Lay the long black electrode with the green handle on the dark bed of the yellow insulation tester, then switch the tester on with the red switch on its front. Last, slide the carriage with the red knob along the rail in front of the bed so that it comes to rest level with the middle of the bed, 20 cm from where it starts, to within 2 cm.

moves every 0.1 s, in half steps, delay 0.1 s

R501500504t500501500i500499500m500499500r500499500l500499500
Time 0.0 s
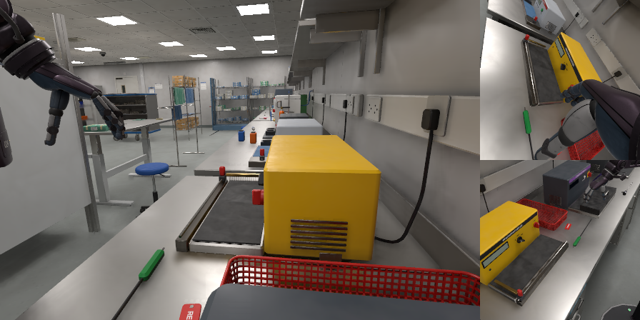C514 R434514361500600500582500557081t513490603i518589604m503590605r489590602l476588586e367477302

R506512506499504504500t500512501i500488501m500488500r500488500l500491504
R518532510497508508500t500511501i500486501
R532560518495516513500t500514501i500487501m500488500r500489500
R547586523493524519500t500512500i500489500m500488500r500489500l501487503
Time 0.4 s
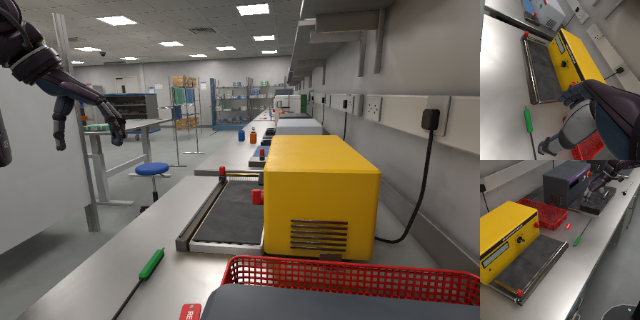C514 R437520362495600499585504553063t513501605i518576605m503578605r489578602l476580589e373476303

R553602525496530518500t500512500i500489500m500488500r500488500
R552608522499534515500t500510500i500491500m500489500r500488500l500490502
R541602516502534505500t500510499i500497499m500498499r500494500
R532594511507534498500t500503500i500498500m500496500r500497500l500497500
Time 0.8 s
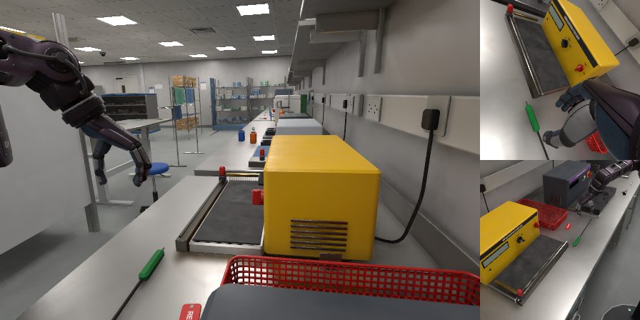C514 R446540366485599500593514534039t513514605i518565606m503566605r490565602l477568592e390479306

R523584506509532493500t500505499i500495499r500499500
R518580504513530492500t501515497i500488498m500493499
R514580503513528494500t500505500i500497500m500499500
R513582505515526495500t500496501i500503501
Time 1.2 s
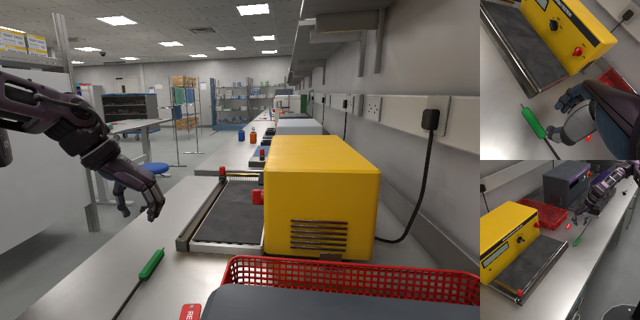C514 R451556367489599511598509516022t513525603i518557604m503562605r490565602l477566592e396484307

R509574503512522496500
R505560504508514496500
R501538503503508499500
Ri500501500
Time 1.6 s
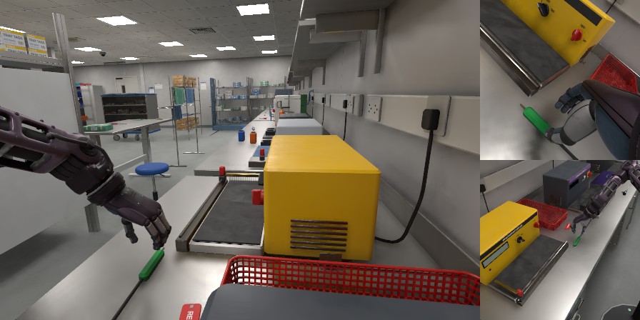C514 R452568368493598517600506506035t513516605i518563606m503564605r490565602l477566592e400490308

hold
hold
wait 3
R501498504
hold
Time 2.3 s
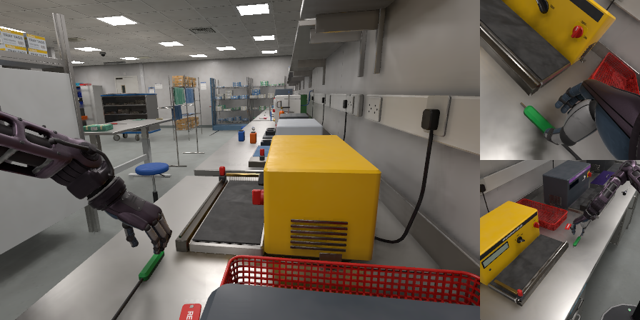C514 R452568368493598517600506505035t513516605i518564606m503564605r490565602l477566592e401490309

hold
hold
R498518499
R499538497
R499556497
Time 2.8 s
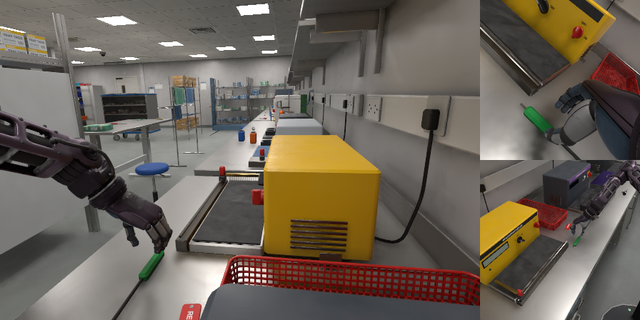C514 R452570367493598517600506505035t513515605i518564606m503564605r490565602l477566592e402492309

R500558500
R497546501
R497530501
R497516501500500500500
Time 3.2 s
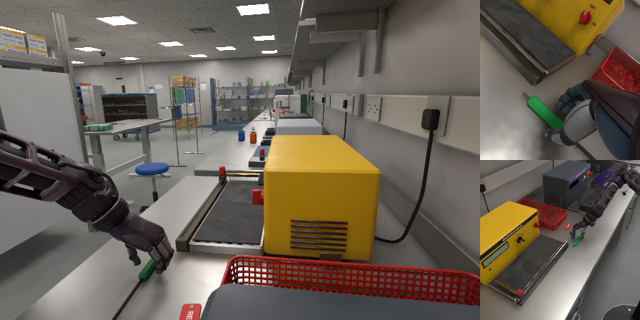C514 R452580367493598517600507505035t513515605i518564606m503564605r490565602l477566592e405496311

hold
hold
Rt500506500i500494500m500495501r500495500l500495500
hold
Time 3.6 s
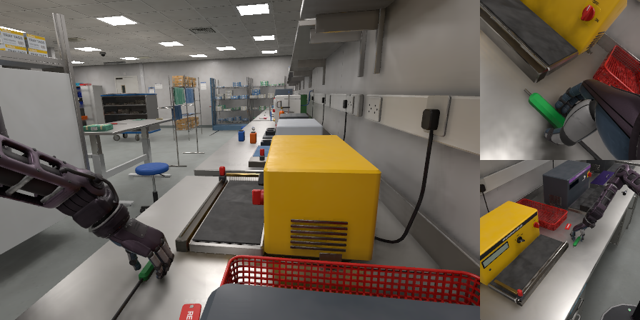C514 R452581367493598517600506505035t513516605i518564606m503563605r490564602l477566592e406496311

Ri500494500m500495500r500495500l500495500
Rt500505500i500494500m500495500r500495500l500495500
Rt500505500i500494500m500495500r500495500l500495500
Ri500494500m500495500r500495500l500495500
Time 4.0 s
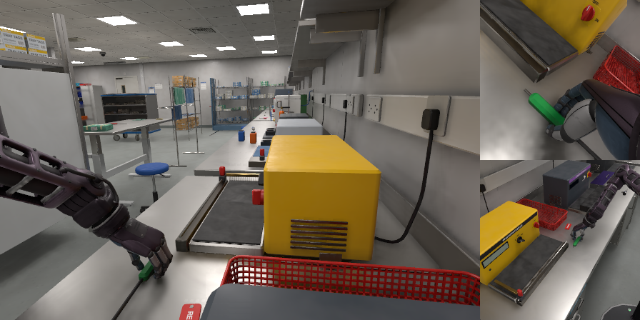C514 R452581367493598517600506505022t513522605i518556606m503557605r490558602l477559592e406496311

Rt500499500i500498500m500495500r500494500l500495500
Ri500499499m500495500r500495500l500495500
Rt500500499m500495500r500494500l500495500
Rt500502499i500497499m500499500r500494500l500494500
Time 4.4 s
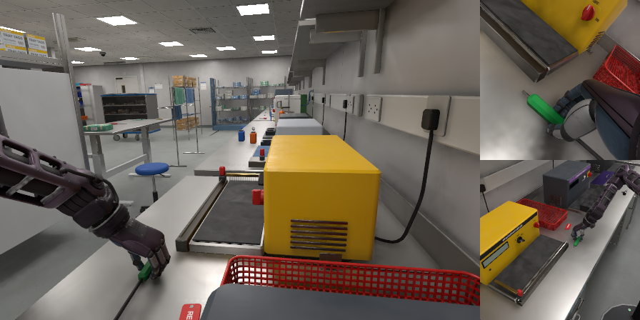C514 R452581367493598517600506505019t513521605i518554606m504552605r490551602l477553592e406496311

Rt501513497i500493498m500499499
Rt502523493i499488497m500497498r500498500
R499498502t503529489i499485495m500494497r500496498
R499488502
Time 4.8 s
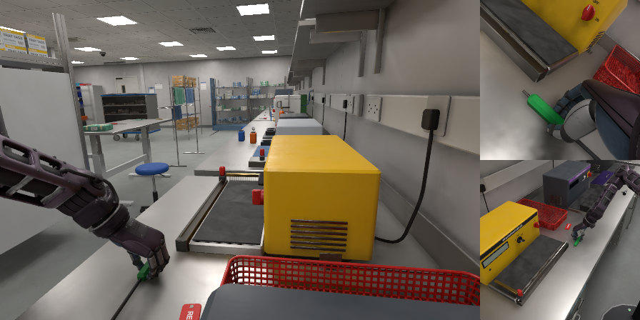C514 R452581367493598517600507505015t513524604i518552605m503551605r489548603l477548592e406496311

R501474503i499484494r501494497
R504454508t501526490r501495498
R506442513i500483494
R506446519r501496499
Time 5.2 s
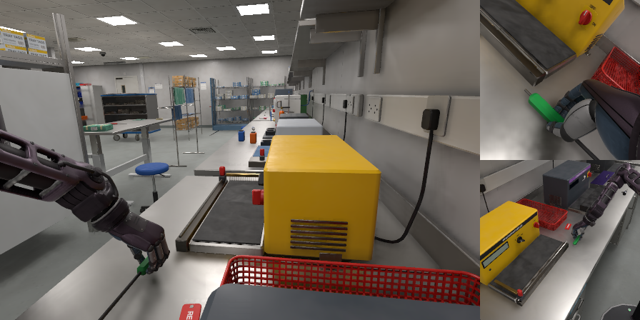C514 R453575368493598517600506505014t514525604i516553606m503551605r489547602l477548592e403493310

R508462520
R505480515
hold
hold
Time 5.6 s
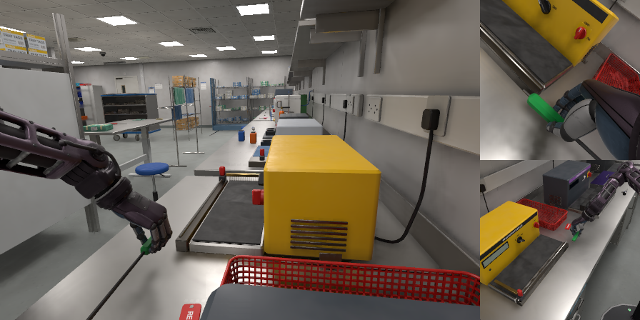C514 R454569370493598517600507505014t514525604i519553606m503551605r490548603l477548592e403492310

R499498502
Rt500526489r500494497
R504492512
R515480529
R533472556
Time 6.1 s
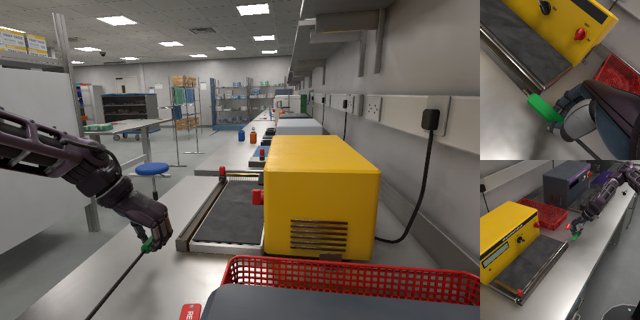C514 R455567372493598517600507505014t514525604i519552606m503551605r489548602l477548592e404493310

R551468586
R560476608500498500500
R566484619
R566492621e584562593
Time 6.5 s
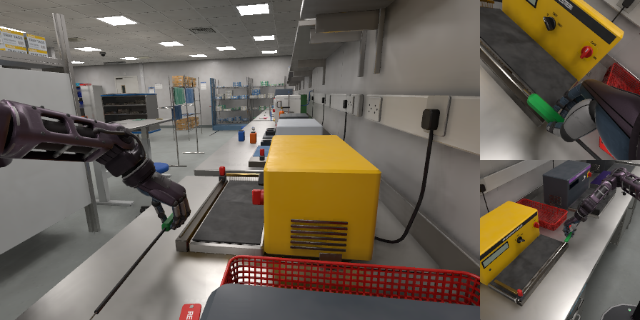C514 R464563387492598517600507506014t514525604i519553606m503551605r489548602l477548592e418505321

R565496622t499526490i498483493r501495498
R564498624
R562500626
R563498624501502498500
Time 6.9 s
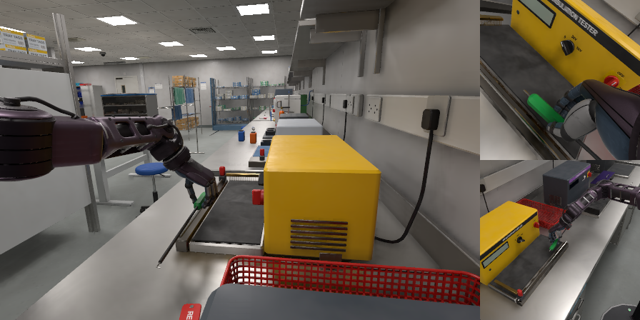C514 R477562411492598517600507506014t513524604i517552606m503551605r489548602l477548592e432514342

R561498623
R559500620501504498500e534510633
R556502617
R551510607499504496500
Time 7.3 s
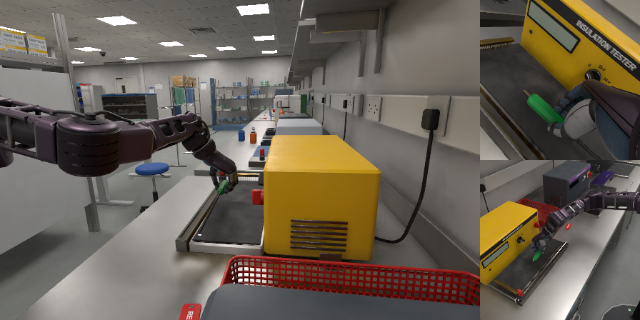C514 R490562434491598518600508505014t513524605i517552606m503551605r489548602l477548592e439517367

R542520593
R531532568
R520544541501502496500
R510546514
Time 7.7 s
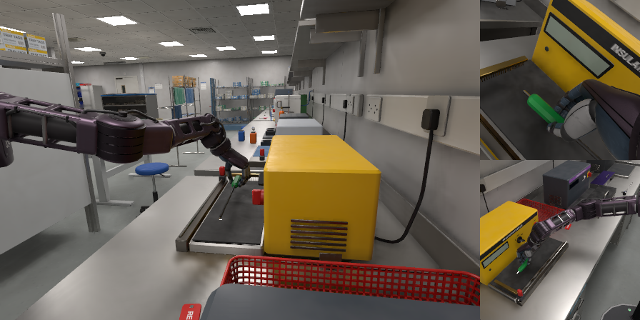C514 R498568451492598517600507504014t513524605i517552606m503551605r489548602l477548592e439519386

R502538501
R498522499
hold
hold
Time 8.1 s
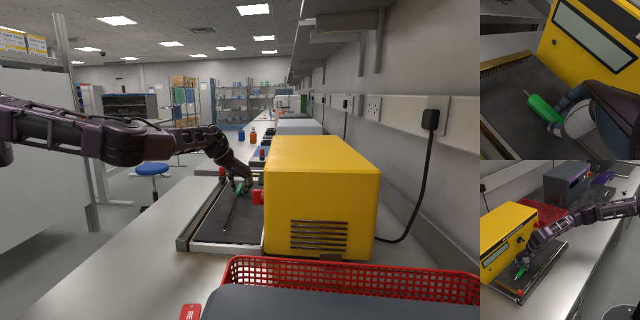C514 R498573452493598518600506503014t513524605i517552605m503551605r489548602l477548592e438522388

R498498499
hold
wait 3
R496498499
hold
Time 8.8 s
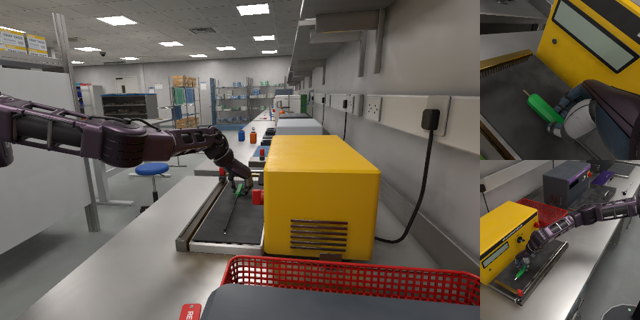C514 R499573452493598518600506503014t513524605i517552605m503551605r489548602l477548592e438522388

hold
hold
Rt499520493i500487495m501496499r501496498
Rt499507499i500496499m500499500r500499500
Rt500499500i500501500m500501500r500501500l500501500
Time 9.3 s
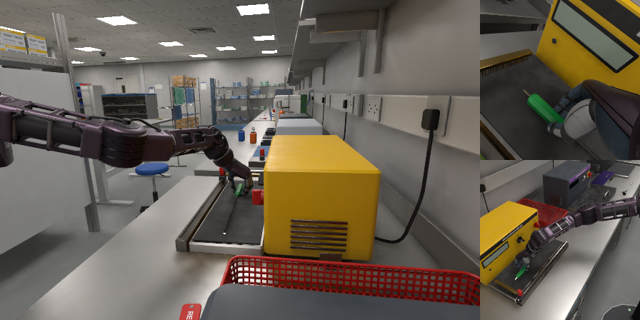C514 R498573451493598518600506503015t513523605i517552605m504551605r489548602l477548592e438522387

Rt500497500i500504500m500503500r500503500l500504500
Rt500496499i500505500m500505500r500504500l500506500
Rt500494499i500509500m500509500r500513499l500513500
Rt500496500i500506500m500507500r500511500l500510500
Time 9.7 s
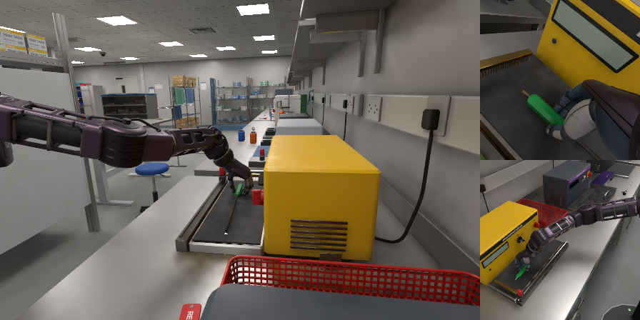C514 R498573451493598518600506503025t512519604i517557606m503556605r489553603l476554592e438522387

Rt500498500l500508500
R496494501r500502500l500504500
R496472499t500501500
R497448497496496499500i500499500
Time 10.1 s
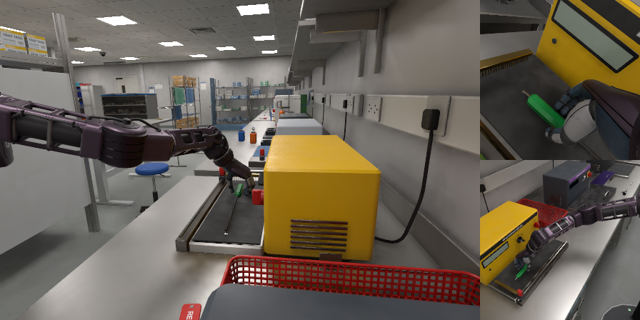C514 R498573451493598518600506503031t512517604i517561606m503560605r489561602l476562592e438521387

R493434483488480492500
R489436466479464482500
R487450453473452476500e511472432
R484468448469450474500e507474431
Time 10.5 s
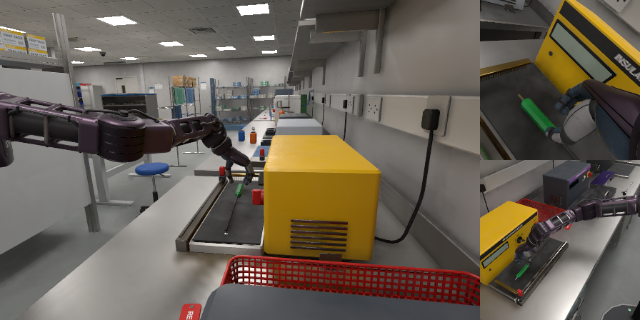C514 R497561446501600506597498522030t512518604i517560605m503560605r489561602l476563592e440516378

R483480445468450472500
R483486441468450470500
R482484430467454467500
R482486417464460464500
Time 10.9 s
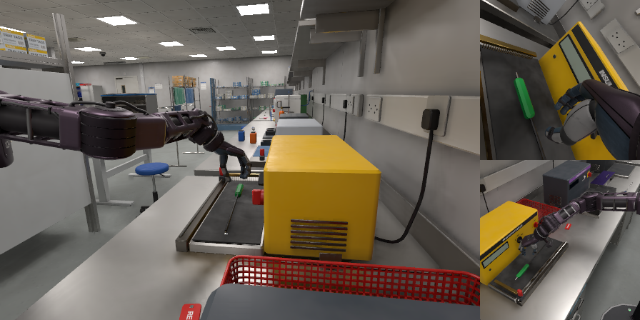C514 R495558435519598490585489551030t512518604i517560605m503560605r489561602l476563592e440513363

R483486409461468461500
R485490404457472459500
R488490407454476461500
R491494412451480464500
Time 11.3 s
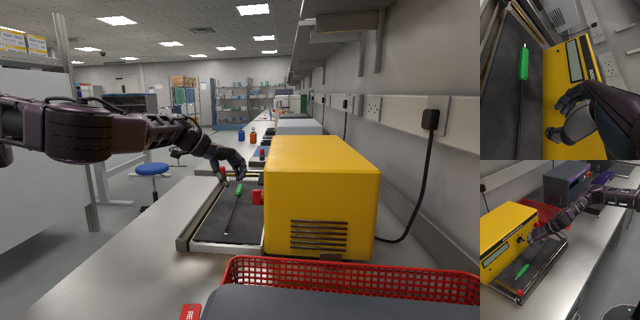C514 R493555417547583472568485572030t512518604i517560605m503560605r489561602l476563592e435511347

R495496418447482464500
R500498422444482467500
R508500422443484469500e482486462
R518502424446486473500e481490464
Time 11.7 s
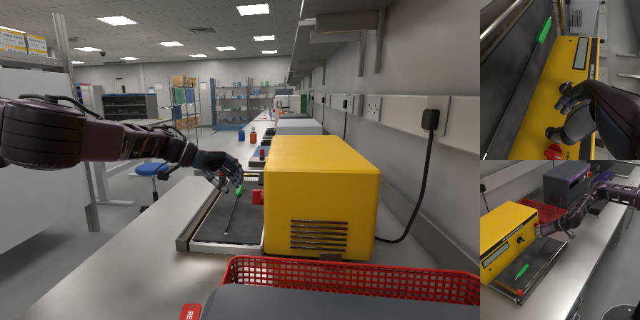C514 R494553400569557454556499583030t512518604i517560605m503560605r489561602l476563592e431509338

R536502439461488478500e487492476
R550506454477492488500e493500489
R548504472489498494500
R534502487496500499500
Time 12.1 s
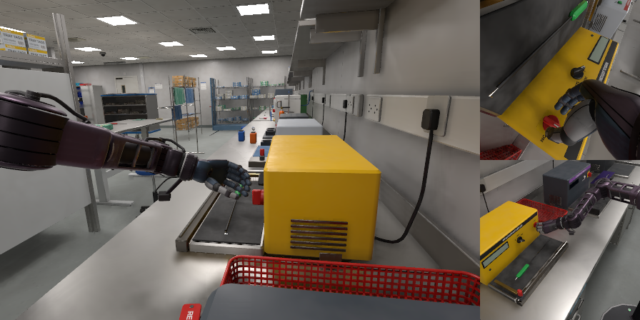C514 R502554388578536448551512585030t512518604i517560605m503560605r489561602l476563592e429509335

R516500497
hold
hold
Rt500505500i500494500m500496500r500495500l501495500
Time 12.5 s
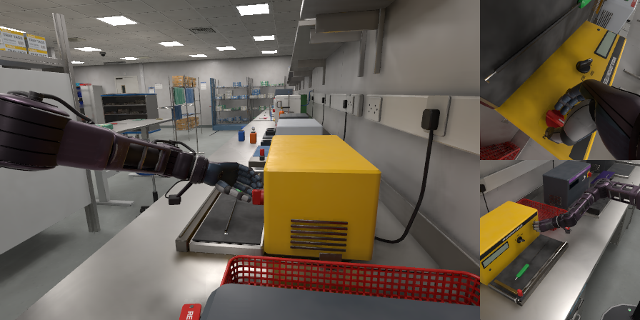C514 R505554387578535448551513585030t512518604i517560605m503560605r489561602l476563592e430509336

hold
Rt500505500i500494500m500496500r500495500
Rt500504500i500494500m500496500r500495500l500495500
Rt500504500i500494500m500496500r500495500l500495500
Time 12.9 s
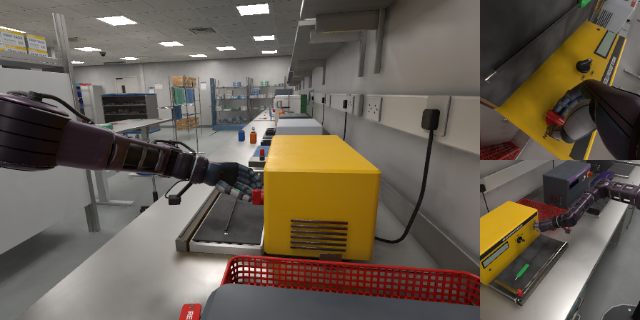C514 R505554387578535448551513585020t513523604i517554606m503556605r489556602l477558592e430509336

Rt500504500i500494500m500496500r500495500l500495500
Rt500504500i500499499m500496500r500495500l500494500
Rt500504500m500496500r500495500l500494500
Rt500504500i500500499m500495500r500494500l500494500
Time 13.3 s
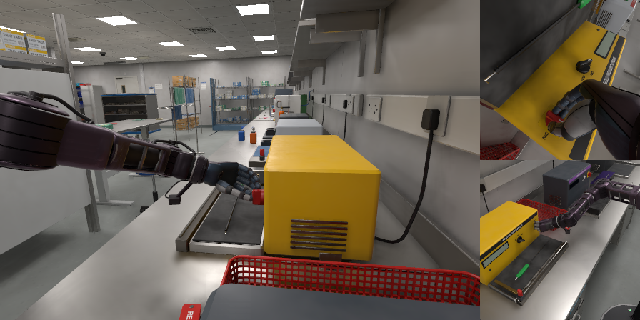C514 R505554388578535448551513585012t513527604i517551606m503552605r489550602l477551592e430509336

Rt500505500m500501500r500494500l500494500
Rt500505500m500501500r500499499
Rt500505498i500498499m500498499r501498499l500500499
Rt501512495i500493498m500495498
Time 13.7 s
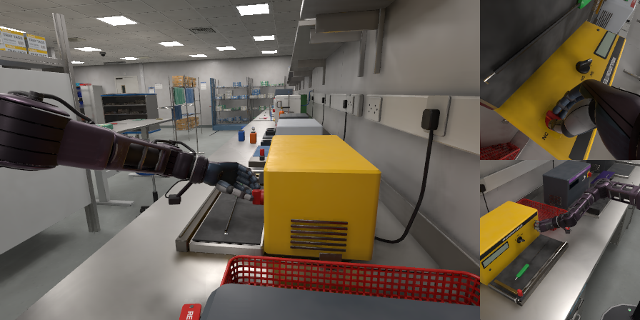C514 R505554387578535448551513585009t513530605i517552605m503552606r489548603l477545592e430509336

Rt502518492i500489496m500492497r501496498l500502500
Rt502519492r501495498
R498498499511500498500t501518492i499490496
R499498497523500495500t501516493i499491497m501494498
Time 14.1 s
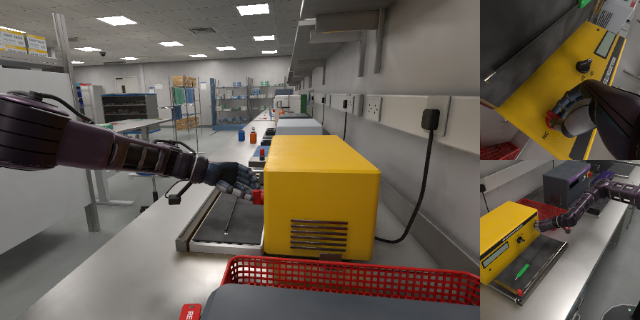C514 R505554388578535448551513585006t514531604i518550605m503550605r489547603l477547592e429509335

R499498497539500492500t501518493i499490497
R499498497548500491500m501493498
R498498495554500491500t501518492
R499498496554500491500
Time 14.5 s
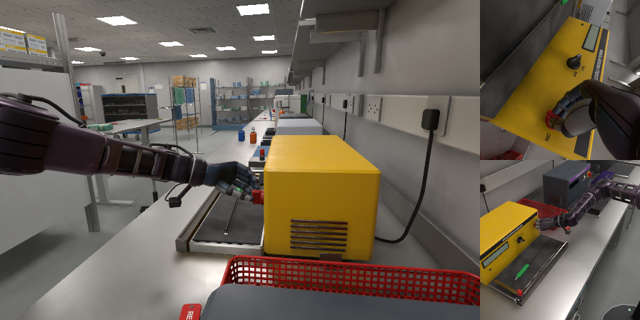C514 R505554387580543459551488585006t514531604i517550605m504550606r490547603l477547592e427510331

R499498496551500493500
R499500496549502492500
R499500497549502492500
R499500497549500492500
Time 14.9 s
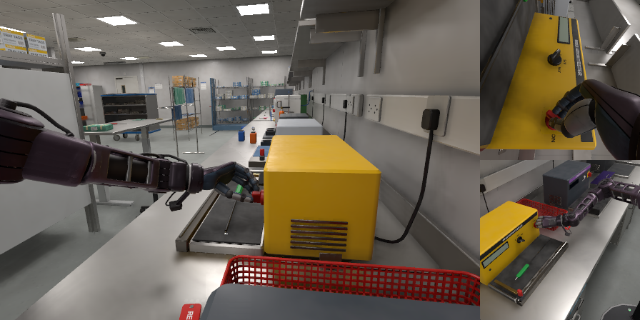C514 R505554387583550475549457576005t514532604i517550605m504550606r490547602l477547592e424511329

R499500496549500492500t499513495i500492497m500494497
R502502494549500492500t500509497r500498499l500499500
R502502494552500491500t500510496
R502504494554500491500t500512495i499492497
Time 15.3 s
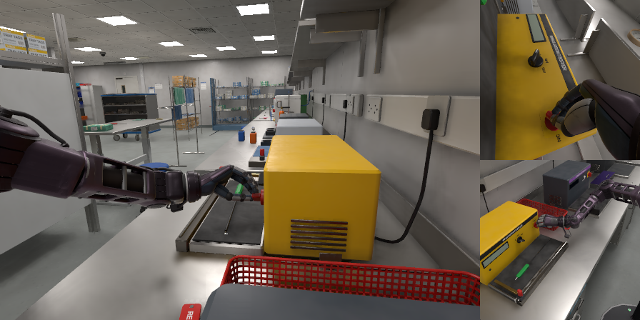C514 R504553387586551492546433558000t515536602i518549605m503549605r490546602l477546592e423514328

R501504496556500490500
R501504496560502491500t500514494i499491497m500494498
R503506497563502490500
R503506497563500490500e507528522
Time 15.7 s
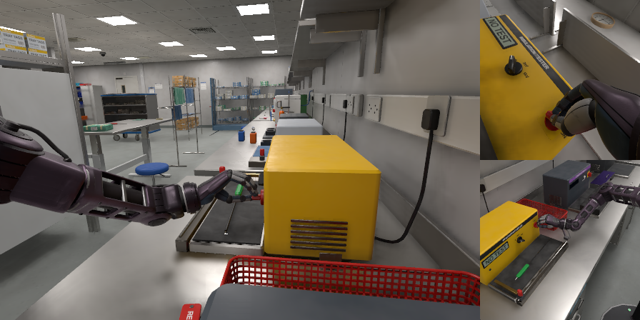C514 R504554387589545510541413528000t515536602i517549605m503549605r490546602l477546592e423518330

R503506499552500491500
R503504499541500493500
R504504501522502497500
R504504501511500500500
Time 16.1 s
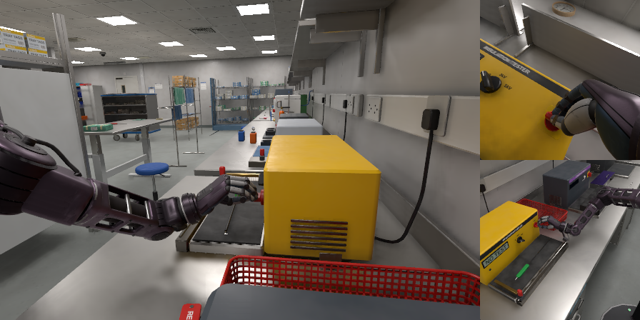C514 R504553387591534523535406499000t514536603i517547605m503549606r489547602l477546592e424522333

R504504501
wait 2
Rt501512494i500495497m501495497r500499499l500501500
Rt500500499i500502500m500502499r500504500l499506500
Rt499486501i501511501m500510500r500511500l500514500
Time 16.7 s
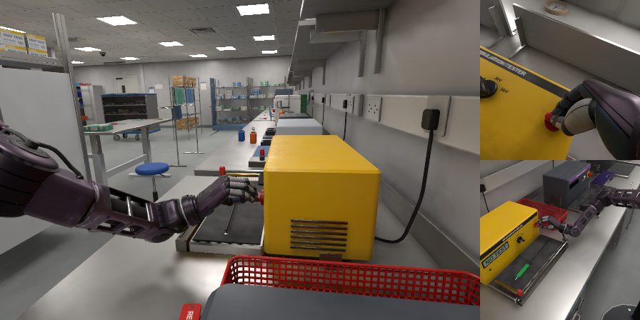C514 R504554387591533524535406497000t514536603i517547604m504550606r489548602l477546592e424522333

Rt498481502i501514501m500510500r500510500
Rt498478502i501513501m500511500r500509500l500510500
Rt498486501i500507500m500505500r500507500l501507500
Rt500496500i500502500m500504500
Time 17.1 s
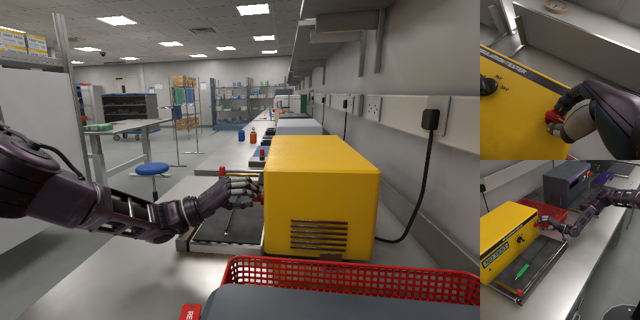C514 R505554387591534524536407497032t513516604i518562605m503560605r489560602l476561592e424523333

hold
Rt500502500
R495500502
R483498507498500499500m500499500
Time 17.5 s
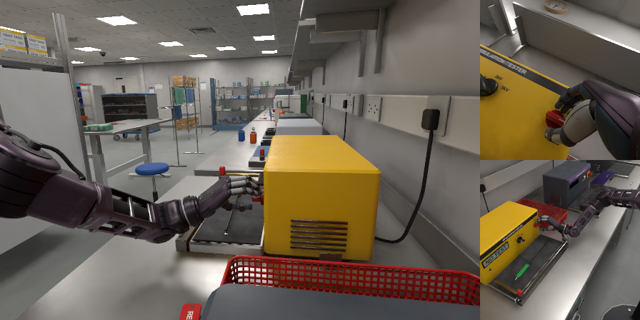C514 R505554387591534524536407497033t513516604i518562605m503562605r489563602l477564592e424523333

R461498516
R446498545489496502500
R442496586477488505500
R449494620465480505500
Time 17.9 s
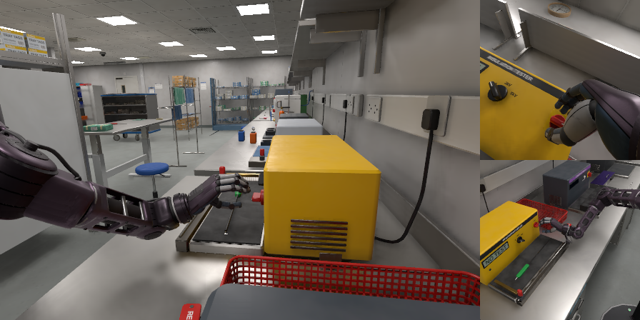C514 R495554398589538524537408508033t512516604i518562605m503561605r489563602l477564592e424523333

R458494638459478507500
R465494642458476506500
R469494644457476508500
R471494644455476508500
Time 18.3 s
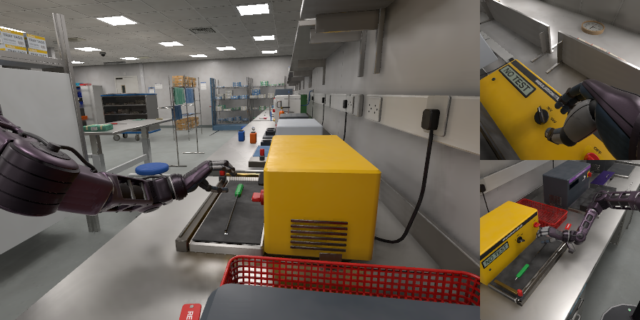C514 R489554425583549525538416539033t512516604i518562605m503561605r489563602l477564592e429526342

R470492646455476508500
R472494645456478506500e537492594
R472494645454478503500e536482608
R472496645449478501500e534470620
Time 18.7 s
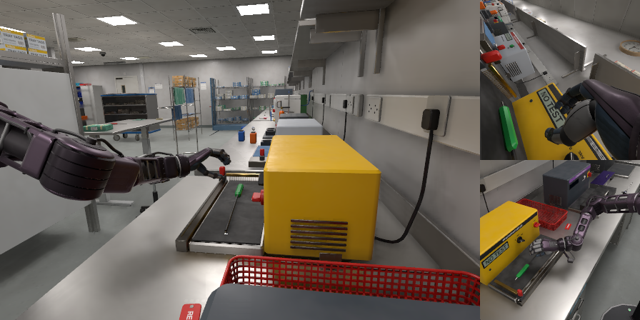C514 R484553453578559520533434567033t512516604i518562605m503561605r489563602l477564592e436525360

R472496647446478498500e526464632
R473504643444478497500e515460639
R478514643443478495500e500458644
R487532614453482496500
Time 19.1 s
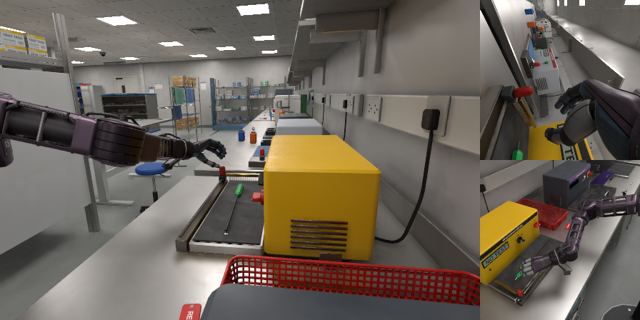C514 R480555477577563510522459589033t512516604i518562605m503561605r489563602l477564592e439518386

R500552572471488498500
R508558532487494500500
R510550508496498501500
R506530500
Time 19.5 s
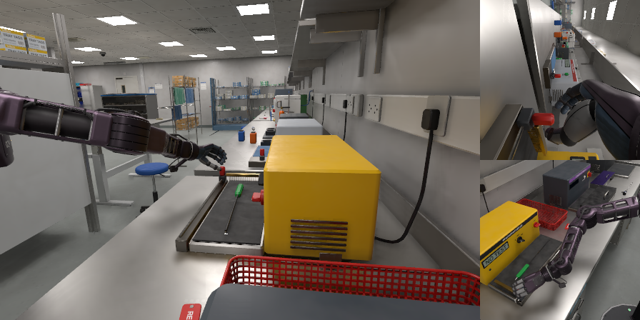C514 R481564486577563505517472594033t512516604i518562605m503561605r489563602l477564592e436520399

R503514499
hold
hold
R498498499
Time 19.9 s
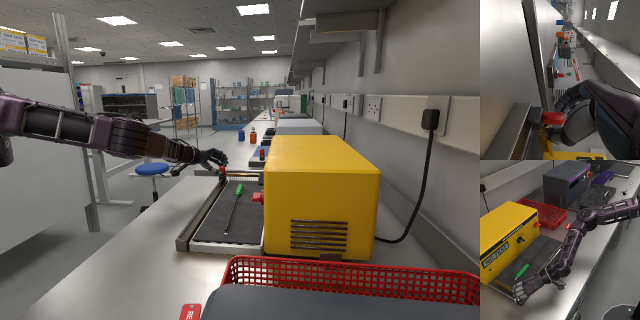C514 R482566486577563505517472594033t512516604i518562605m503561605r489563602l477564592e435521399

Rt500505500i500495500m500496500r500495500l500497500
hold
Ri500495500m500496500r500495500l500497500
Rt500504500i500495500m500495500r500495500l500496500
Rt500504500i500495500r500495500
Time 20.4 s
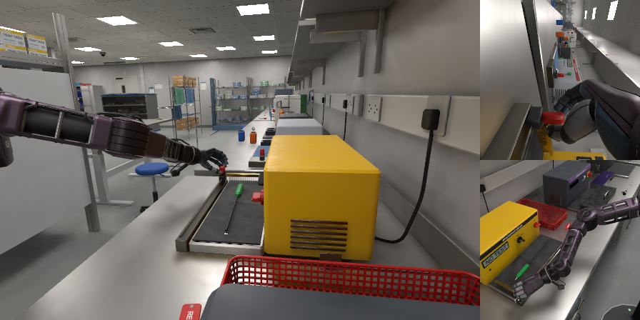C514 R482566486577563505517472594021t513522604i518555605m503556605r489556602l477559592e435521399

Ri500495500m500495500r500495500l500496500
Rt500504500i500495500m500495500r500495500l500495500
Rt500504500i500495500m499500500r500495500l500494500
Rt500504500i500495500m500501500r500495500l500494500
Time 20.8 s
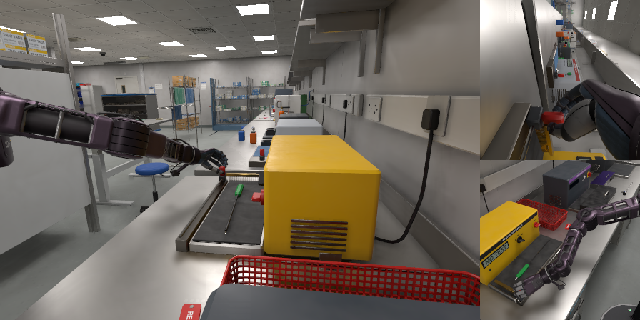C514 R482566486577563505517472594014t513526604i518551606m503553606r489551602l477554592e435521399

Rt500500501r500494500l500494500
Rt501506499i499496499m501496499r500496500l500495500
Rt501512496i499493497m500494499
R497500497t502518493i499490496m500493498
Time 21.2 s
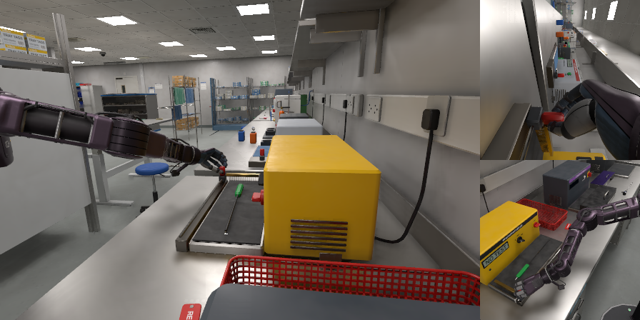C514 R482566486577563505517472594011t512528605i518549606m503553606r489545602l477548592e435521399

R495498483
R491498465t502517494i499488496m500492498r500498500l500498500
R487498440m500492497
R485498421e519490422
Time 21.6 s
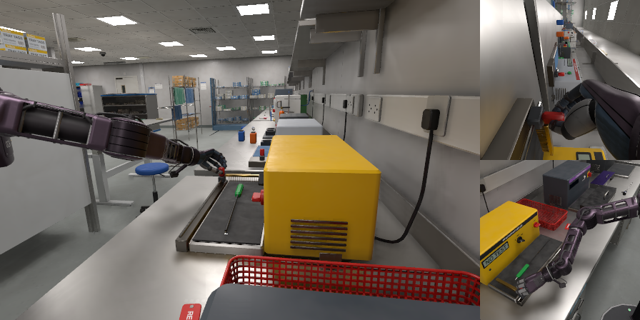C514 R481566481577563505517472594010t512529604i517550606m503553606r489544602l477546592e437521393

R483498409
R484498407
R484498407
R484498407
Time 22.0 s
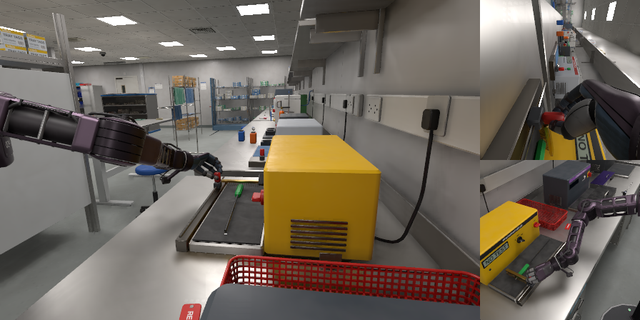C514 R478566463577563505517472594010t512528604i517549606m503553606r489543602l477546592e439520376

R483498405
R484498407
R484498412e488486419
R487498423
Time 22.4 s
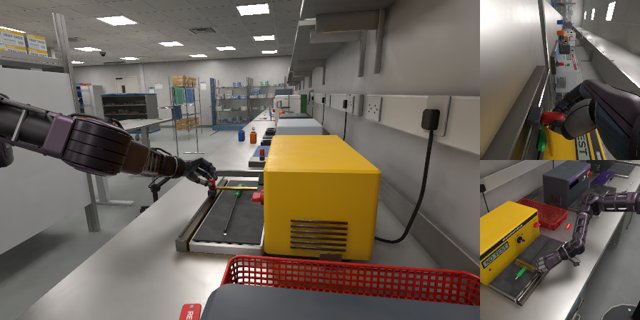C514 R475566444577563505517472594010t512528604i517549606m503553606r489543602l477546592e437519359

R490498444
R492498461
R496498482
hold
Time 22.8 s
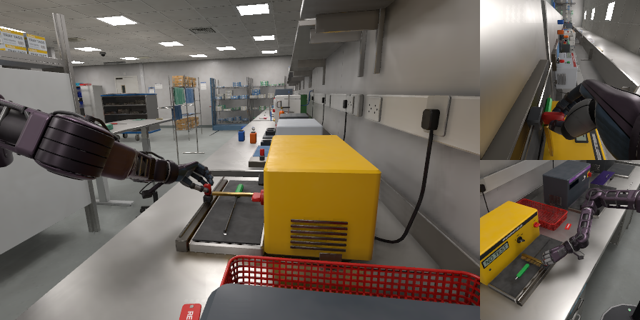C514 R473566437577563505517472594010t512528604i517549606m503553606r489543602l477546592e435517351

hold
Rt502513496i500491497m501494498
Rt501504499i500497499m500498499
R498496499t500499500i500501500m500501500r500501500l500501500
Rt500497500i500503500m499503500r500504500l500504500
Rt500495500i499505500m500505500r500506500l500505500
Rt500483500i499517499m500512499r500519500l500517500
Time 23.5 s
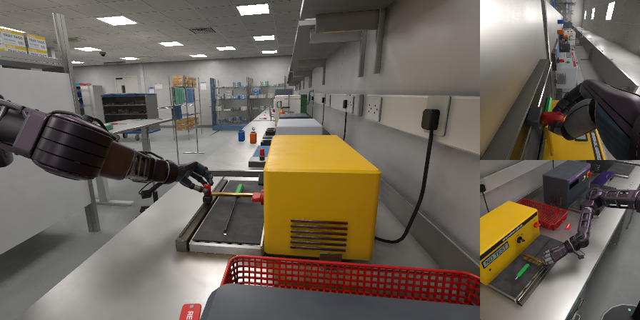C514 R474566437577563505517472594015t512526604i517552606m503555606r489545602l477548592e435517351

Ri500518499m501514499r500522500l500521500
Rt500489500i501513499m500510499
Rl501510499
Ri501500500
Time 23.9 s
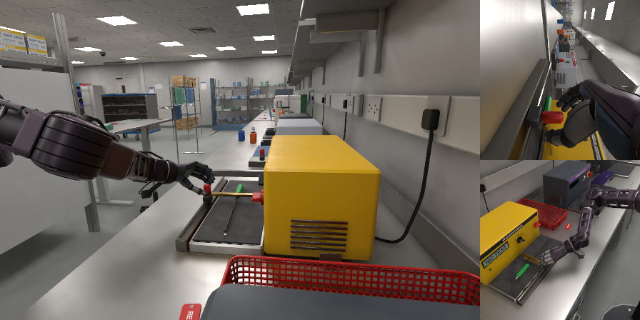C514 R473566437577563505517472594045t512511605i517569605m503568605r489568602l477569592e435517351

hold
Rt501500500
hold
R497498501
R497494501
R496474501
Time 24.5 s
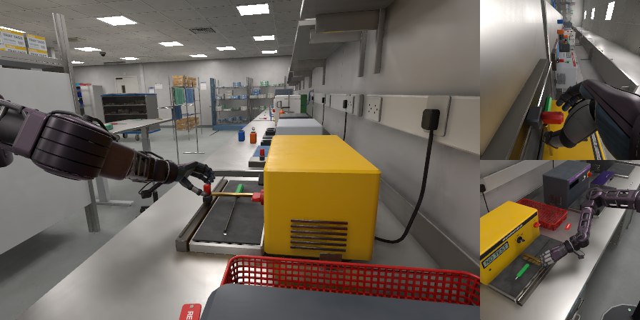C514 R473565437577563505517472594045t513511605i518568605m503569605r489568602l477570592e435517351

R491450501
R475418506
R457400508e505454491
R448408509e506456496
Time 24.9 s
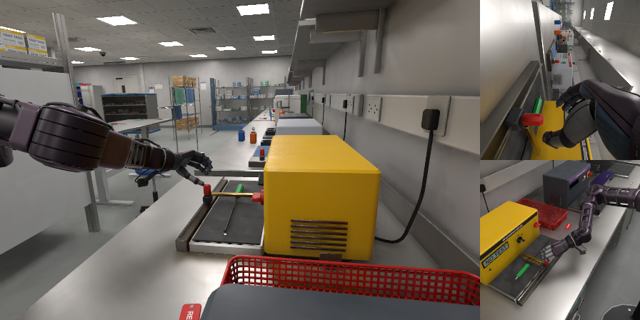C514 R470552438577563505517471594045t513511605i518568605m503569605r489568602l477570592e436511349

R455432508
R471466505
hold
hold
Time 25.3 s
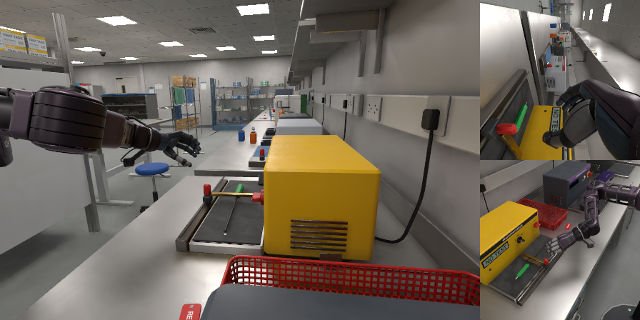C514 R463543439577563505517472594045t513511605i518568605m503569605r489568602l477570592e437507349

hold
hold
hold
R499500504
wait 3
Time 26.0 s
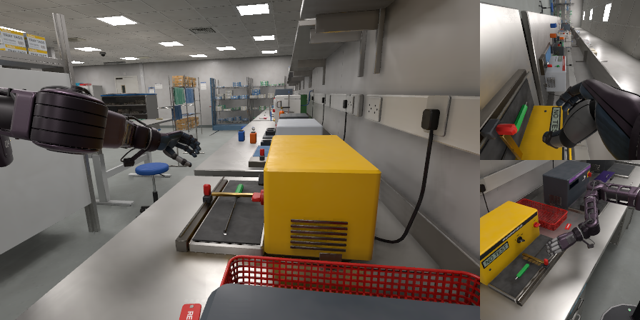C514 R464543439577563505517472594045t513511605i518568605m503569605r489568602l477570592e437507350

R497498501
hold
hold
hold
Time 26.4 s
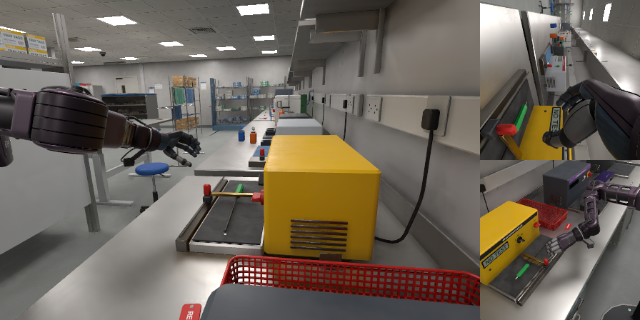C514 R464543439577563505517472594045t513511605i518568605m503569605r489568602l477570592e437507350

hold
hold
hold
hold
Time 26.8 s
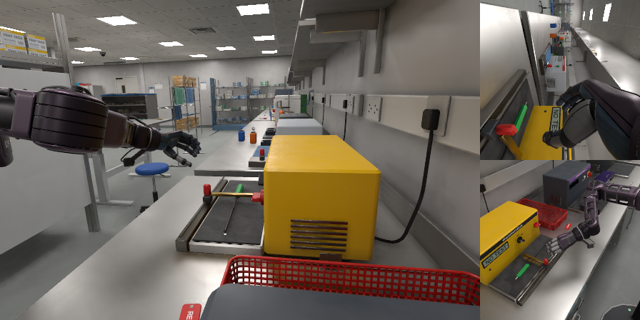C514 R464543439577563505517472594045t513511605i518568605m503569605r489568602l477570592e437507350

done
